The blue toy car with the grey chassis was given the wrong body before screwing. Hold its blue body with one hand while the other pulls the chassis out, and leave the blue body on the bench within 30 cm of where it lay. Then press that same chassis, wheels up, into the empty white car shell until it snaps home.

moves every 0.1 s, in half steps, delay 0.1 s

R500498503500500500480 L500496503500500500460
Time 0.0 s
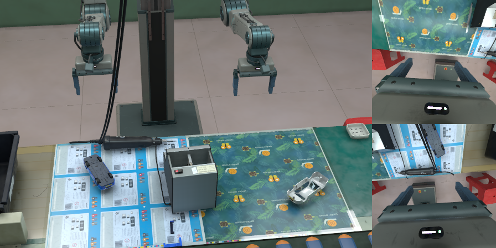C540 R434764602500600500401500489110e424742686 L563774615500600500401500489110e551743702

R491490489494498499500 L514488488496496498460
R477480472486496499500 L535476470491490495460
R460464450476492499500 L563458445482482491500
R446452433469488497500 L582444426475474489460
R439440424465484498500 L594432413470470486464
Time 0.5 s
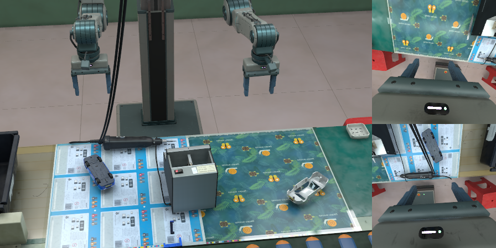C540 R430761597500600492401499486090e422741685 L569770610503600495401502483065e554741700

R435430419463480497500 L599428409469468484500
R436424420465476495500 L602426410469466484500
R436422420466474494500 L603426411469466484500
R444430427470476492500 L597432416470468486500
R455440434474478491500 L586438425471472488500
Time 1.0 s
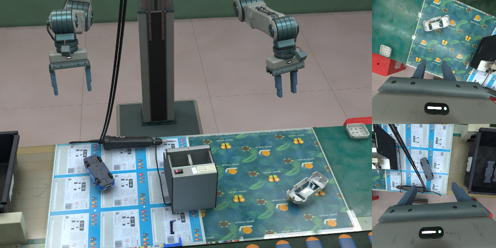C540 R418748581506595470404498472090e409737679 L589756592516596477408506460040e562731691

R469458450481484493500 L562454446478480492500
R484474472 L537470469
R494488490
hold
hold
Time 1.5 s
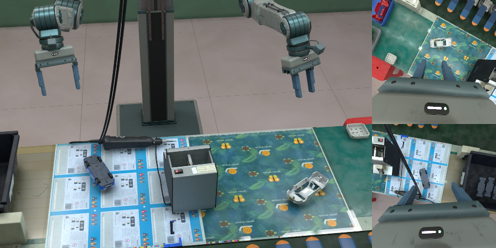C540 R413742572513591461407498464090e401732675 L599750583523592469413504450040e567724686

hold
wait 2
R500496503 L498496504
hold
hold
L498496504
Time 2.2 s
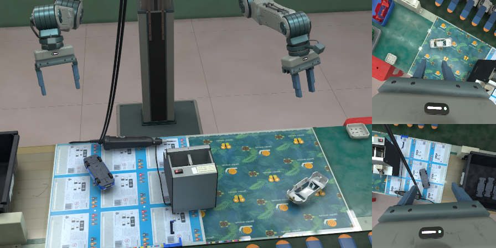C540 R413741572513591461407498464090e401732675 L599749583523592468413504450040e567724686

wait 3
R500498503
R500502503 L500502503
R500512503e503512497 L500512503e498510494
R500524503e502526496 L500524503e498524494
R500538503e502540496 L500536503e498538494
R500548503e502548496 L500546500e498546494
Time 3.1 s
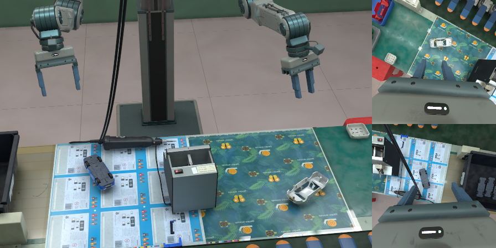C540 R413743572513591461407498464090e401733675 L599751583523592468414504450040e567726686

R500558503e502554499 L500558500e497552497
R500566503e503558500 L500566503e496556498
R500564503e503558500 L500566503e496556498
R500560503e502556499 L501560504e497556497
R500556503e503556497 L500556503e497554497
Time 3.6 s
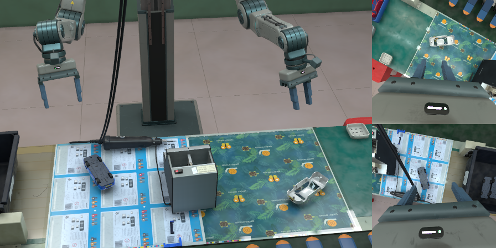C540 R413755572513591461407498464090e401744676 L599763583523592468414504450040e566737686

R500556503e503554497 L500554503e497554497
R500552503e502552496 L500552503e498552494
R500554503e502552496 L500552503e496552495
R500552503e502552496 L500550503e498552494
R500554503e502554496 L500552503e498552494
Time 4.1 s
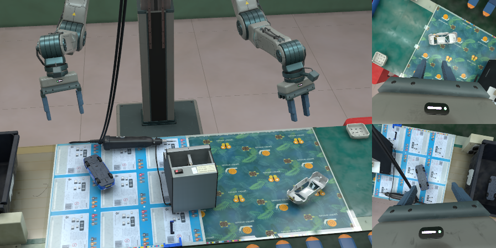C540 R413767573513591461407498464090e401756676 L599775583523592468414504450040e566748686

R498552501e502554496 L500552503e498552494
R498554501e502554496 L500554503e498554494
R498554501e502554496 L500556503e497554497
R501552502e502554496 L500552503e498552494
R501552502e503554497 L500552503e498552494
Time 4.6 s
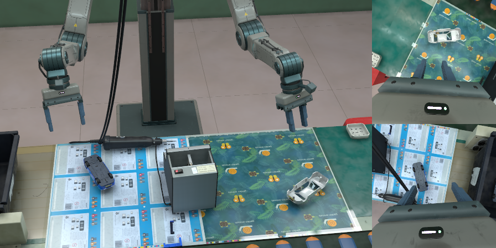C540 R413778573513591461407498464090e401767676 L599786583523592468414504450040e566759686

R501552502e502554496 L500552503e498552494
R500554503e503554497 L500554503e496554495
R500556503e502554499 L498556501e497554497
R500554503e502554499 L498554501e497552497
R500552503e502552496 L498550501e498550494
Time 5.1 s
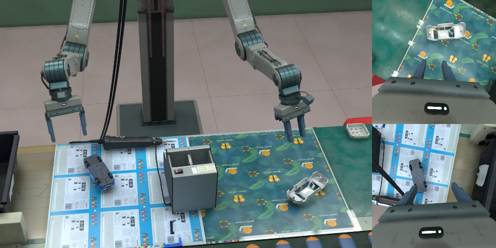C540 R413788572513591461407498464090e401779676 L599796583523592468414504450040e567771686

R500550503e502552496 L501550502e499550496
R500548503e502552496 L501548502e499550496
R498544501e501550494 L501546502e499550496
R498536501e502544493 L500536503e498546494
R498524501e502532493 L500524503e498532494
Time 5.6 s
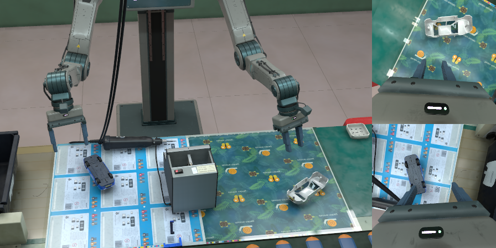C540 R413800573513591461407498464090e401789676 L599808583523592468414504450040e567781686

hold
R500502503
hold
hold
hold
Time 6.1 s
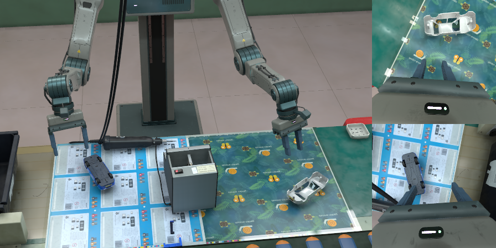C540 R413803573513591461407498464090e401794675 L599811583523592468414504450040e567786686

hold
R502498499499498498500 L502496499499498498500
R502496483493494495500 L518486485493492498500
R505496465489486491500 L539474465488486495500
R517502457484482487500 L558462451482482494500
R530508464480478485500 L566456445481480493500
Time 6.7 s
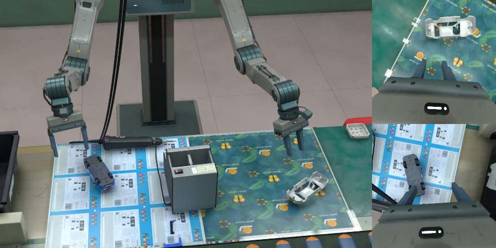C540 R413803570516590459408499461090e401793675 L601810581525591467415504447040e567784684

R542512485478480487500 L561456451481480493500
R545510501481484490500 L553460461482482494500
R535504510486490493500 L535472476
hold
hold
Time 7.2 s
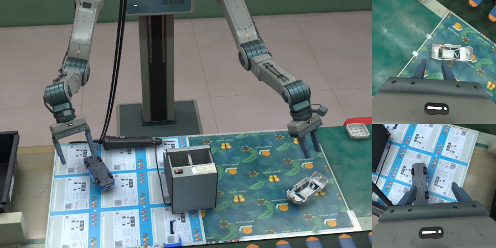C540 R420805566528583451413500450090e401795677 L613803571533585460423500437040e570775679

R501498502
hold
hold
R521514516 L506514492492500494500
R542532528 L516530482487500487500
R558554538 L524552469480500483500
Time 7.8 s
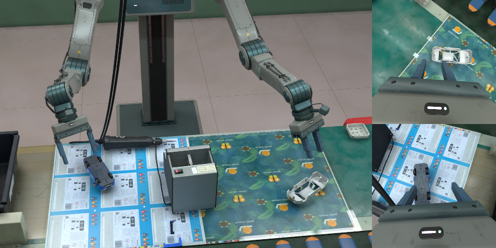C540 R421806567529582451414500449090e401796678 L613802571534585459423500436040e570775679

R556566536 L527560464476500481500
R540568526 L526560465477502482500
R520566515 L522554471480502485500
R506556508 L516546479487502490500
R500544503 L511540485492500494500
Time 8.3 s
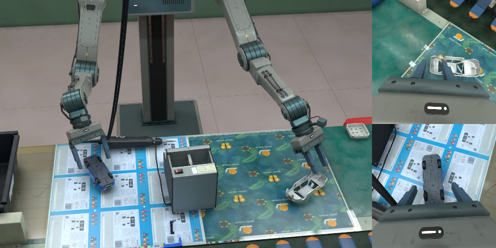C540 R431818573529582451414500449090e408803685 L619814564543574448423500436040e569777680

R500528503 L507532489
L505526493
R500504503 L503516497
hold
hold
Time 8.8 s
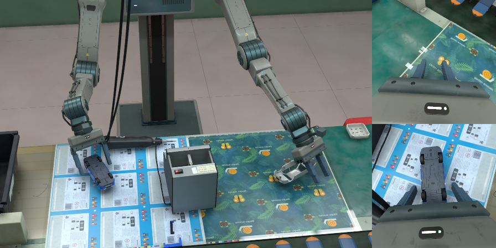C540 R431824573529582451414501449090e408805687 L621822561545571446423500436040e568774677

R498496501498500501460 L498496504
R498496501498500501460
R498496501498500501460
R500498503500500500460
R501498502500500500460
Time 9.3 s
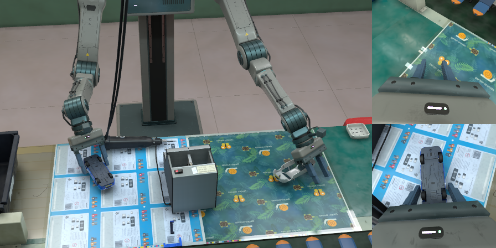C540 R431824573529582450414500449071e408805687 L621822561545570445423500436040e568774677

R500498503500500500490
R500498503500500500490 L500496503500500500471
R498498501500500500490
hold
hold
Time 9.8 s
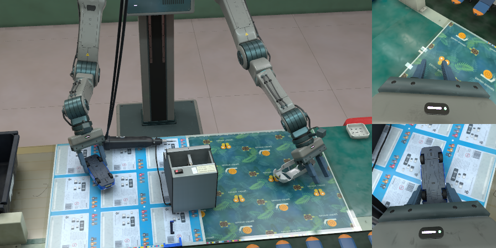C540 R431824573529582450414500449057e408805687 L621822561545571446423500436040e568774677

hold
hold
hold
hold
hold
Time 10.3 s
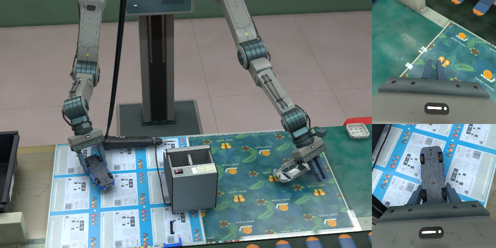C540 R431824573529582450414500449057e408805687 L621822561545571446423500436011e568774677

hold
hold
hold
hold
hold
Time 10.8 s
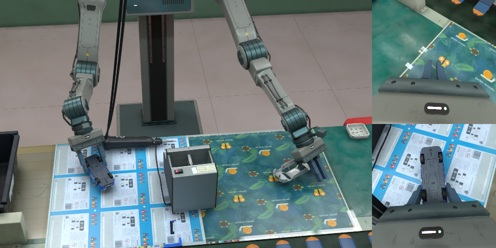C540 R431824573529582450414500449057e408805687 L621822561545571446423500436011e568774677

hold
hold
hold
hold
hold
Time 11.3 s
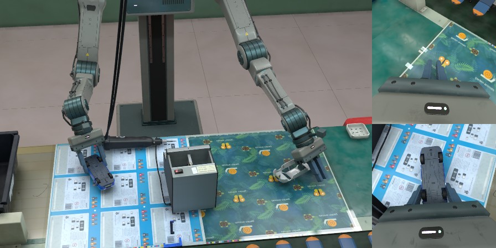C540 R431824573529582450414500449057e408805687 L621822561545571446423500436011e568774677

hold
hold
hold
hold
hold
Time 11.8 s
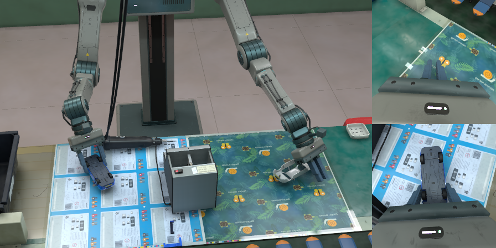C540 R431824573529582450414500449057e408805687 L621822561545571446423500436011e568774677

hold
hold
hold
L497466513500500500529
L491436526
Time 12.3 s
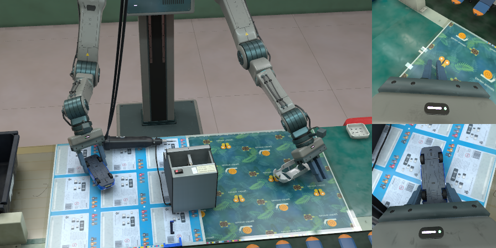C540 R431824573529582450414500449057e408805687 L621822561545571446423500436011e568774677

L481420558508504506500
L468428589515508511500
L460444611521512516500
L459460616525514518500
R501498502 L461472603523512518500
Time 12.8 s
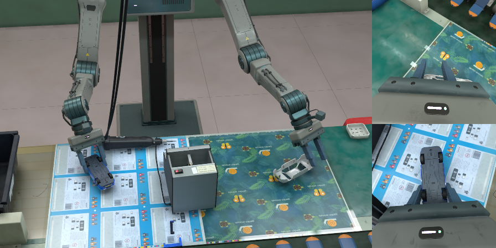C540 R431824573529582450414500449057e408805687 L618811570542574448422500438040e571785687

L468480584520510515500
L480488554
L490494529
R498498501
hold
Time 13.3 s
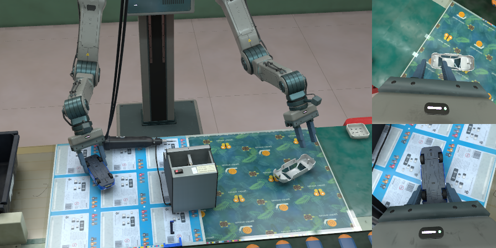C540 R431824573529582450414500449057e408805687 L611806587530584455417500444040e575791695

hold
hold
hold
L503518495
L507538489
L510556484
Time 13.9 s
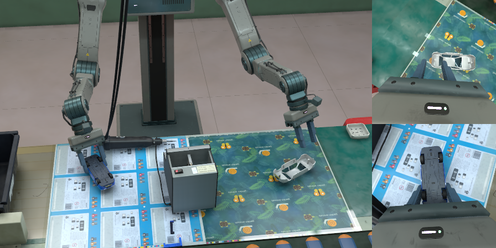C540 R431824573529582450414500449057e408805687 L612808587530584456417500444040e575791695

L510558484
L508552485
L508544488
L505536491
L505528493
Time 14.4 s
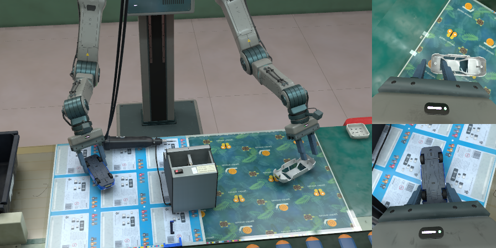C540 R431824573529582450414500449057e408805687 L614819584530585456417500444040e574791694

L502518496
hold
hold
hold
L500496503500500500471
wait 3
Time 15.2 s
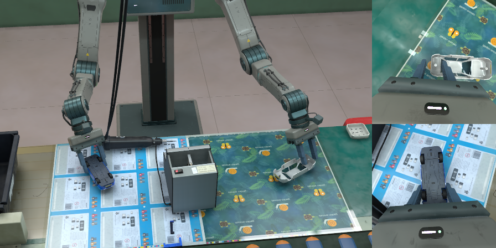C540 R431824573529582450414500449057e408805687 L614822583530585456417500444040e573791693

hold
hold
hold
hold
R478478490 L497480503500500500496
R457456476 L494462502
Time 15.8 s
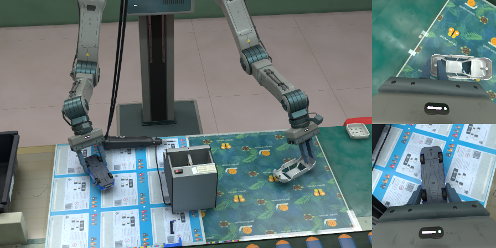C540 R431824573529582450414500449057e408805687 L614822583530585456417500444015e574791693

R433422473498500504500 L488450505500508500500
R425400482495498507500 L481454508500518500500
R430380504490498513500 L473468512500532500500
R442370525487500516500 L469482516500540500500
R453364544485500520500 L467492517500546500500
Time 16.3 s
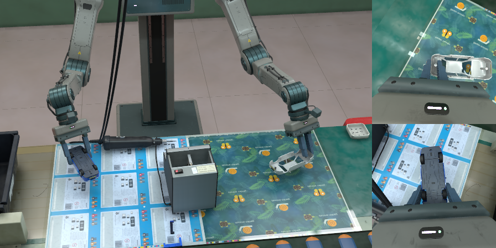C540 R418808570526582448414495449057e400799682 L611815584526585453412501453015e575791694

R461366556485500520500 L464496517500548500500
R470368567484498521500 L463496515498548501500
R479372575481496521500 L462498516498548501500
R497376581478490521500 L464496517500548500500
R517378582474486519500 L463498518500550500500
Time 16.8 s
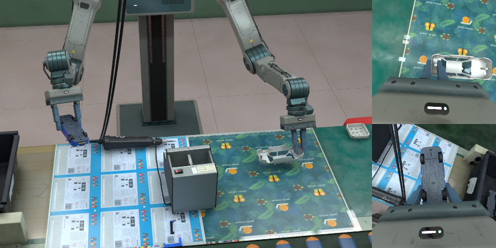C540 R412782581515578439417477450057e393798682 L604815587509585447401501484015e578794700

R544384575471480519500 L463498518500550500500
R571390560470474520500 L463498518501548502500
R599402534471470519500 L466496518500544500500
R620416509479466518500 L470500517500540500500
R631440482490464516500 L476508515500534500500
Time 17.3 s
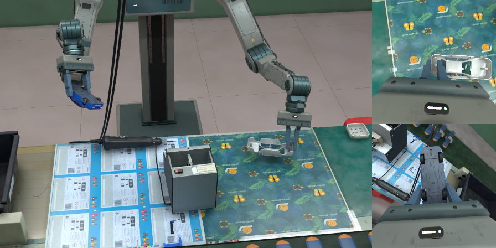C540 R423761593516567428430456444057e399799682 L597815590492585448401501517015e580795703

R637464464500462516500 L481518511500526503500
R635488450512462514500 L488526507501518502500
R632504442519460513500 L491532505
R622514437522462510500 L495528504500504500500
R610518439522462508500 L497524503
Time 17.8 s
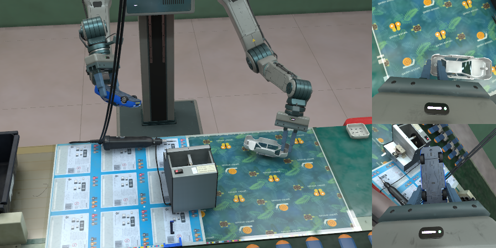C540 R450756585527572436452453426057e427792672 L594820591484585450405500532015e581795704

R592518444519468505500 L498514501
R571514454518474503500
R542510470
hold
R505500496502498499500
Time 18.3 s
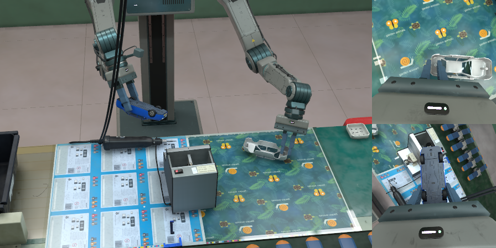C540 R466759575535581452469462413057e438780664 L594822591483585450405500532015e580796705

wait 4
R497498500
R494498499
hold
hold
hold
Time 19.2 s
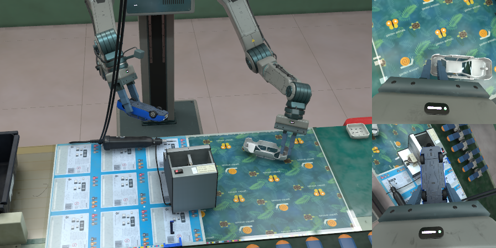C540 R466760574535581452469462413057e438779664 L594822591483585450405500532015e580796705

hold
L498500501500500500525
hold
hold
hold
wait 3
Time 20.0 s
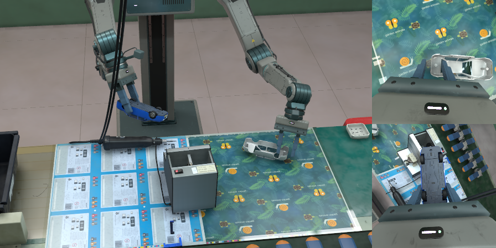C540 R466760574535581452469462413057e438779664 L594823591483585450405500532040e580796705

hold
R509504492504498502500 L498478504499500498516
R528516474513494503500 L501450507
R550520453518488506500 L490420503500504497500
R566514439521482509500 L468400493500514497500
R572500442518478506500 L441396476502524496500
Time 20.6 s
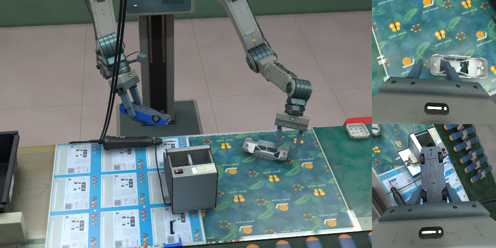C540 R470762570535584458472466410057e440775661 L594817592484585449405501532056e581795704

R565486456513476503500 L417402463502534493500
R548480473506482498500 L400408456502540493500
R527482488502488496500 L392412452501544492500
L389414455501544492500
L389416455499544490500
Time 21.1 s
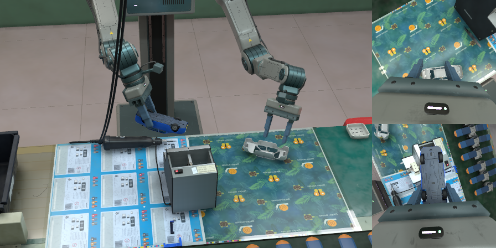C540 R481761561538588470485474405057e444759654 L579799585476586455415504552056e573788691

L389416457499544490500
L389418457499546490500
L389416460498546488500
R498496504 L390416462498546488500
L391414466498546486500
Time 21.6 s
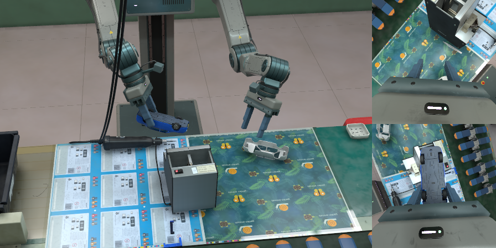C540 R482761561539587470486474404057e444759654 L557783576469588463435509576056e559776675

L394412466498546486500
L394412466497546484500
L395412468494546484500
L393412469492544481500
L390416472489542481500
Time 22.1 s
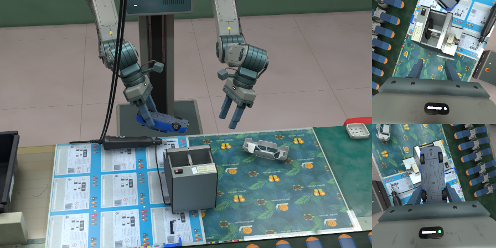C540 R482761561539587470486474404057e444759654 L536766568468591472464515592056e545758664

L384422474490542479500
L380434478489542478500
L379450484492540478500
L386468491492536478500
L401484497495530481500
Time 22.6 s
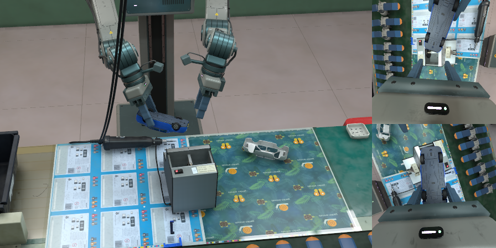C540 R482761561539587470486474404057e444759654 L513752562473593475495524597056e530739658

L419496503497524484500
L441502505498518488500
L465502505
hold
hold
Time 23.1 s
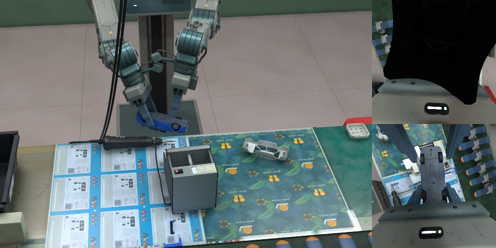C540 R482761561539587470486474404057e444759654 L497751561480595477514526596056e520730659

hold
hold
hold
R503496503 L501498507
R504494505
hold
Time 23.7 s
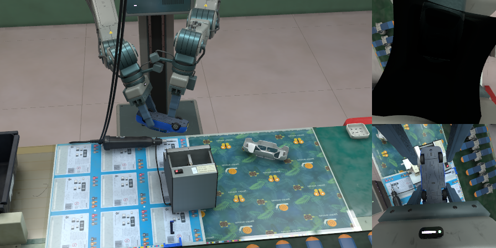C540 R482761561539587471486474404057e444759654 L496751561480595477514526596056e520730659

hold
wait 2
L493506504
L487516503
L483524501
L486526502
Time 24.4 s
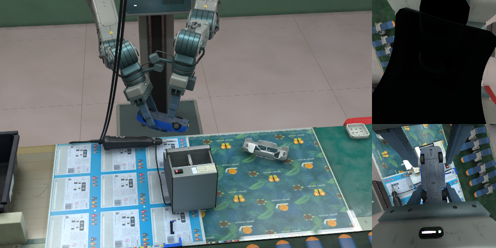C540 R482760562539587470486474404057e444759654 L496752562480595477514526596056e519731659

L490522501
L494518499
L497512500
L498510501
hold
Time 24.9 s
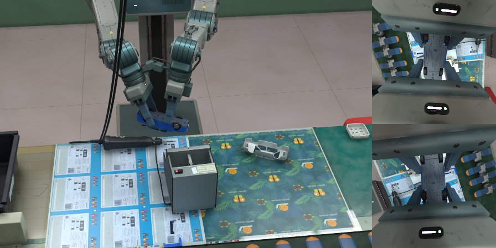C540 R482761562539587471486474404057e444759654 L493757561480595477514526596056e518732659

hold
hold
L501500504499500498460
L501500504499500498460
L501500504500500500460
hold
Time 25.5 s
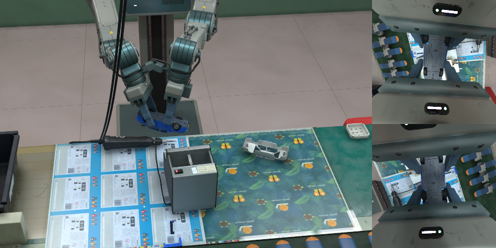C540 R482761562538587470486474405057e444759654 L493758560480595477514526595056e518733659

hold
L501500504500500500490
L501500504500498500490
L501500504500498500490
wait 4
L502494506
L504486507
L508476509
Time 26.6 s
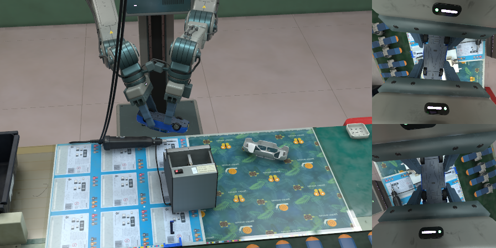C540 R482761562538588471486474404057e444758654 L493758561480595478514526596052e518732659

L513470510
L529468507
L545478504
L557484499
L563488497
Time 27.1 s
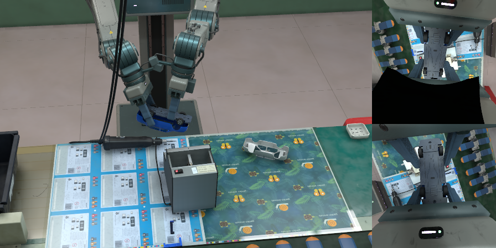C540 R482760562539587470486474404057e444759654 L497754561480595477514526596052e520732659

L563488497
R500498503 L558490498
L543492501
hold
L508496504
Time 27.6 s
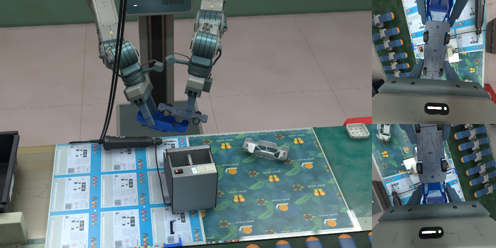C540 R482761562539587470486474404057e444759654 L509752560480595477514526596052e527731658

hold
hold
hold
R471490509 L507502505501490502500
R442478518500500497500 L512506505504478502500
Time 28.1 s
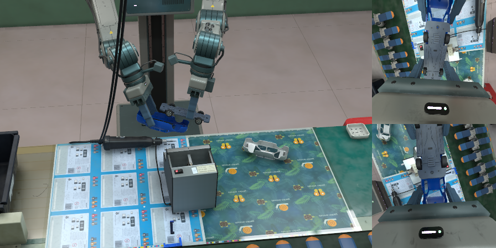C540 R482761562539587471486474404057e444759654 L510752560480595477514525596052e527731658

R425448532500500484500 L521510506505466503500
R424420546500498472500 L524512506508458504500
R420406554502500465500 L526514507507454505500
R410410557502502465500 L526514507507452505500
R394428555501504467500 L528518505508450504500
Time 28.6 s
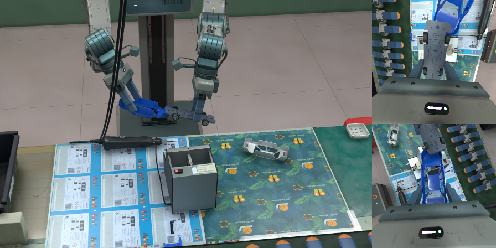C540 R468749568550582470482476405058e433763654 L514754560482596477489521597053e528733658

R379452552504506473500 L528518505508450504500
R365478545504510483500 L525516505508452506500
R360496539505514488500 L526516507508452506500
R361514536505518493500 L529516507508452506500
R362528532506522495500 L532516507508452506500
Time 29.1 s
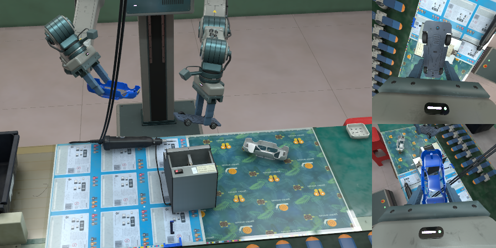C540 R443742577560574468472482406057e410768655 L519758560487597477456515589052e530737658

R366544526506526498500 L532518510505452506500
R370560520507528499500 L532518510505452506500
R383578509506532498500 L532520510507450505500
R397594498506536495500 L532520510508450506500
R422610482505540493500 L533522511508450506500
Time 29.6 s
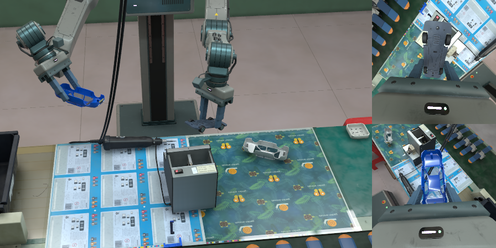C540 R419752581555574462457486411057e385776665 L525762561490597478431510572052e532741659

R451620466502542490500 L534522513508452506500
R482624450501542489500 L534522513507452505500
R508624441503544487500 L537522513507452505500
R524624435505544491500 L536524515507452505500
R531624435510544494500 L536524515507452505500
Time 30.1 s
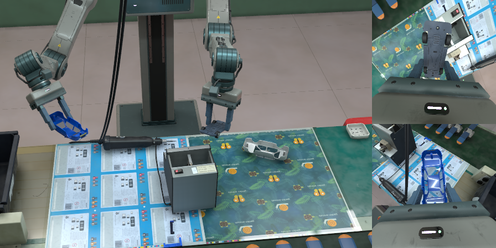C540 R409778572547572448431493428057e380787676 L531767563494598481409503542052e534744659

R529626442517540502500 L534524516507450505500
R523630450523536509500 L534524516507450505500
R527628457525526511500 L535524517507450505500
R535620460521516509500 L535526517507452505500
R535602470512508505500 L537524519505452503500
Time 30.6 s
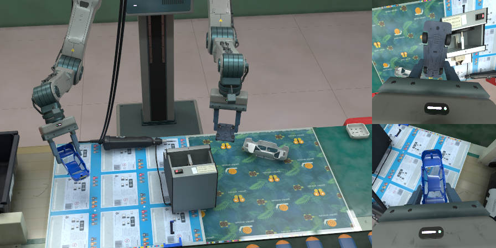C540 R414805561532579448415500447057e395792675 L538773566497599484400498508052e537749660

R531586481 L534526519505452503500
R519568492 L535526520505450503500
R510554499 L534528521505450503500
R504540502 L535528520505450503500
R503530503 L535530520505452503500
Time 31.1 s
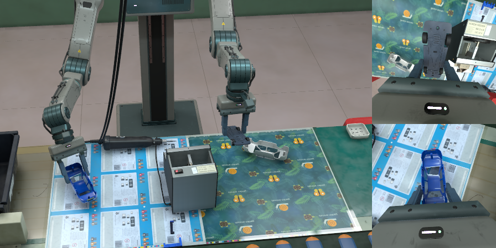C540 R418821557529582451414500449057e402793674 L545779569500599487403496474052e540753662

R503518503 L536530522505452503500
R501508502 L535530523505452503500
L535532523507450502500
L535536520507450502500
L535538520507450502500
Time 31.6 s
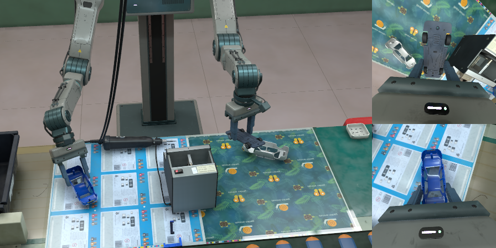C540 R418823557530581449414500449057e402794675 L552785573501600491418496443052e543758664

L536538522505452503500
L538540523505452503500
L539540525505452503500
L539540525505452503500
L536540525505456503500
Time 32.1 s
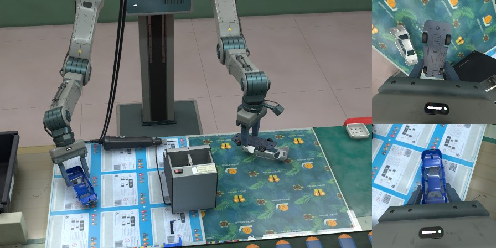C540 R418823557530581449414500449057e402794675 L559793577501600496441497419052e548762666

L534534521504462502500
L528528518504468502500
L522522513503476500500
L517518511503482500500
L515512508503486500500
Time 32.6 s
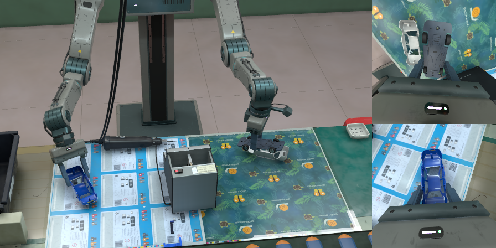C540 R418823557530581449414500449057e402794675 L565800581501600499463499407052e552767669

L511508507503490500500
L507504505
L503502503500496500500
hold
hold
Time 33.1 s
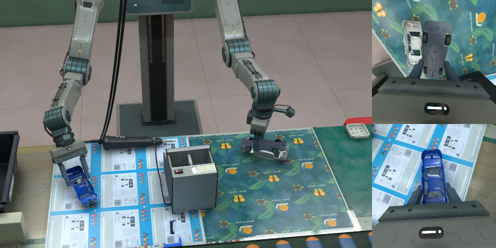C540 R418823557530581449414500449057e402794675 L567802582501600500468500405052e553767669

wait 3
L499498498
hold
L497498497
L499500498
hold
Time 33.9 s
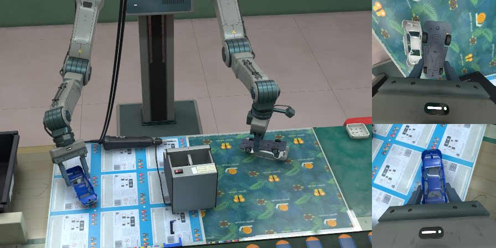C540 R418823557530581449414500449057e402794675 L567802582500600500468500405052e553767669

hold
hold
R501506502504500502531
hold
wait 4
R501490504 L502496509
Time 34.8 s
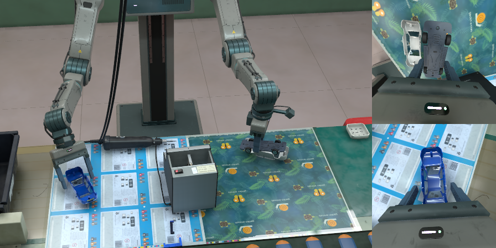C540 R418825557529582450414500449085e403793674 L567802581501600500468500405052e553767669

R499470506 L509504529502500509500
R500448503 L518514553505500519500
R498424501 L526526572509500526500
R501408502 L531532581510500528500
R503406503 L528534573509500524500
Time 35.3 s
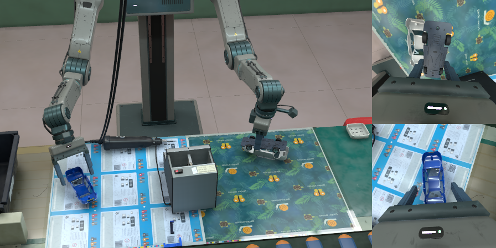C540 R418819557529582451414500449088e402792673 L569804587493600502469500405052e557772673

R500412503 L522536560507500518500
R498424501 L515534542
R498440501 L509532529
R498458501 L506522516
L503510510
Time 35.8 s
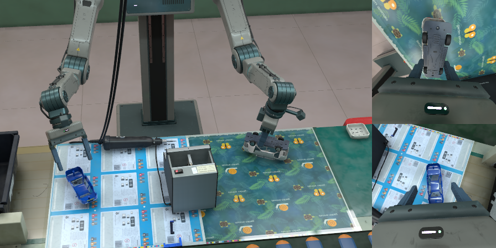C540 R418803557529582451414500449088e402788670 L573812598482598506468500405052e564781680

L501502504
hold
hold
L498506501
L500514503
L498520504
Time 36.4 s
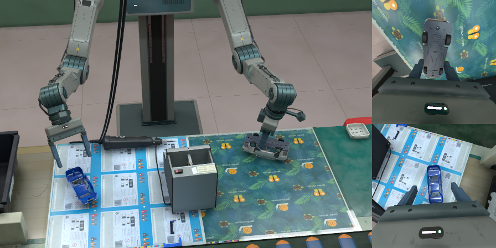C540 R418800557529582451414500449088e402788669 L574813599482598506469500405052e564782681

R501498502 L500522503
L500522503
L500522503
L500518503
L500514503
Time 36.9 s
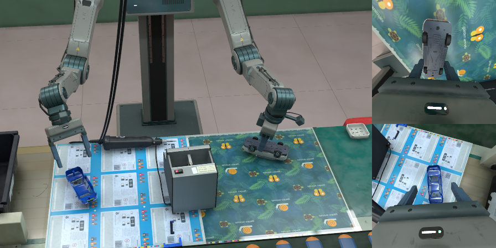C540 R418800557529582451414500449088e402788669 L574818599482598507468500405052e564783682

hold
hold
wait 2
L500504503501500502512
L500500503
L504494502
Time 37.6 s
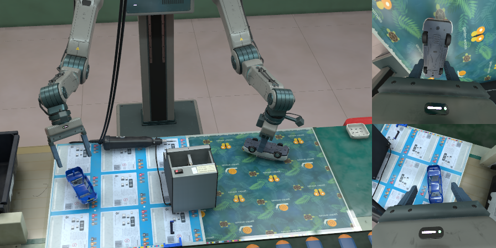C540 R418800557529582451414500449088e402787669 L574819599482598506468500405052e564783682

L507488499
L514486498
L517486496
L514490498
hold
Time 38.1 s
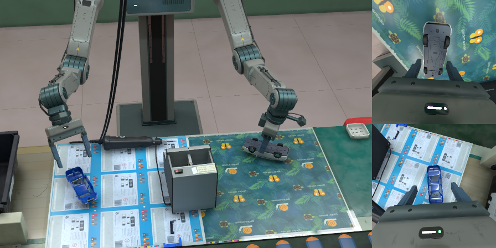C540 R419800557529582451414500449088e402788669 L575818599481598507469500405064e565782682

hold
L501496502500500500473
hold
hold
L500498503
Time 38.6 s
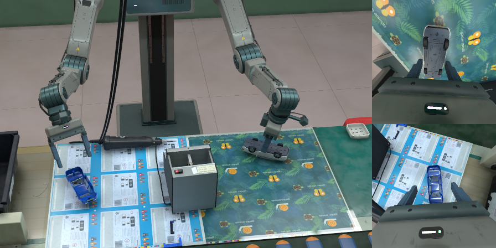C540 R419800557529582451414500449088e402788669 L576817598481598507468500405047e566781681

hold
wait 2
L500504503
L500510503
L500516503
L498516501
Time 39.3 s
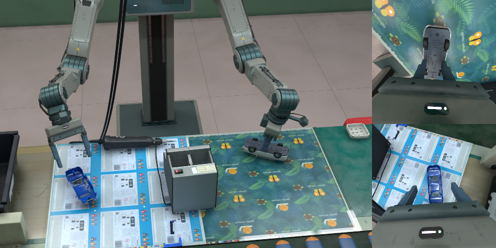C540 R419800557529582451414500449088e402788669 L576818598481598507468500405037e566781681

L498520501
L500524503
L500526503
hold
hold
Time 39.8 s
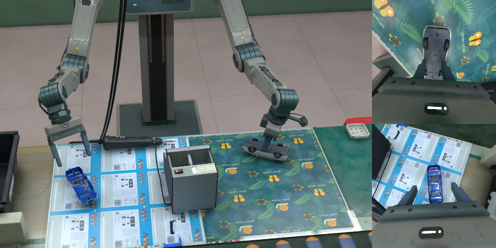C540 R418800558529582450414500449088e402787669 L576819598482598506468500405037e565781681

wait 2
L500504503
L500482503
L500460503
L498438501500500500540
L498428504497500500540
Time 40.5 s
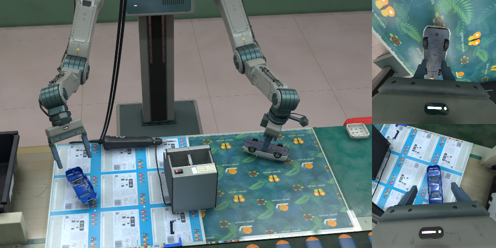C540 R419801557529582451414500449088e402788669 L577817598481598507469501405037e565781681

L498438504497500500540
L500460503500500500540
L501480502500500500540
L500492500501500502532
hold
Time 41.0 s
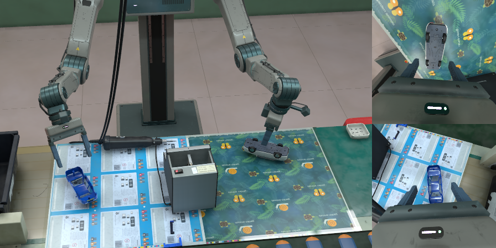C540 R419800557529582451414500449088e402788669 L576807598482598506468500405077e566779680

L500496503
hold
hold
hold
L500484500490500498500
L499468498482500497500
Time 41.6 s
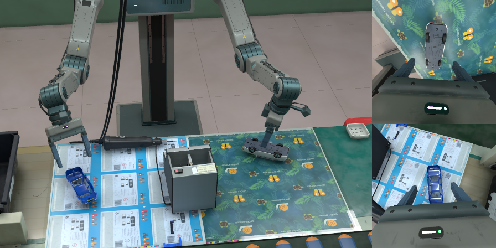C540 R419800557529582451414500449088e402787669 L576807598481598506468500405099e566778680

L499452496473500496500
L501442494468500496500
L501440494466500497500
L501444494469500497500
L499452496472500497500
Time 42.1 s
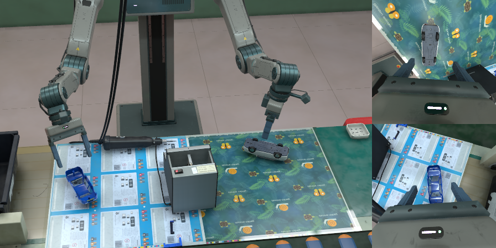C540 R419800557529582451414500449088e402788669 L576798597484598487468483407099e568783683

L500462497477500498500
L500474500
hold
hold
hold
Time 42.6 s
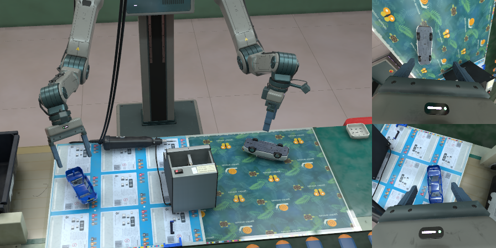C540 R419800557529582451414500449088e402787669 L577792596485596476468472409099e570785686

hold
hold
hold
hold
hold
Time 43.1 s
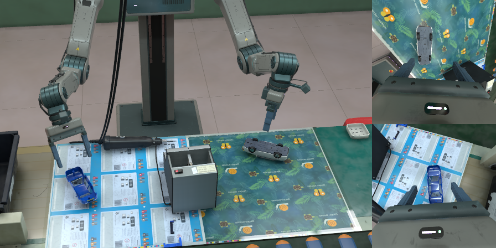C540 R419800557529582451414500449088e402787669 L576792596485596476468472409099e570785686

hold
hold
hold
hold
hold
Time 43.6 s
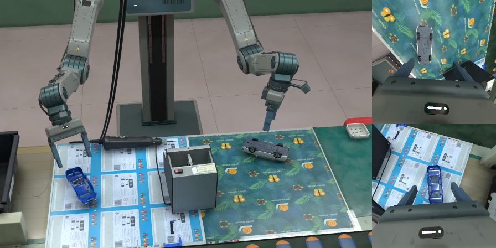C540 R419800557529582451414500449088e402787669 L576792596485596476468472409099e570785686

done
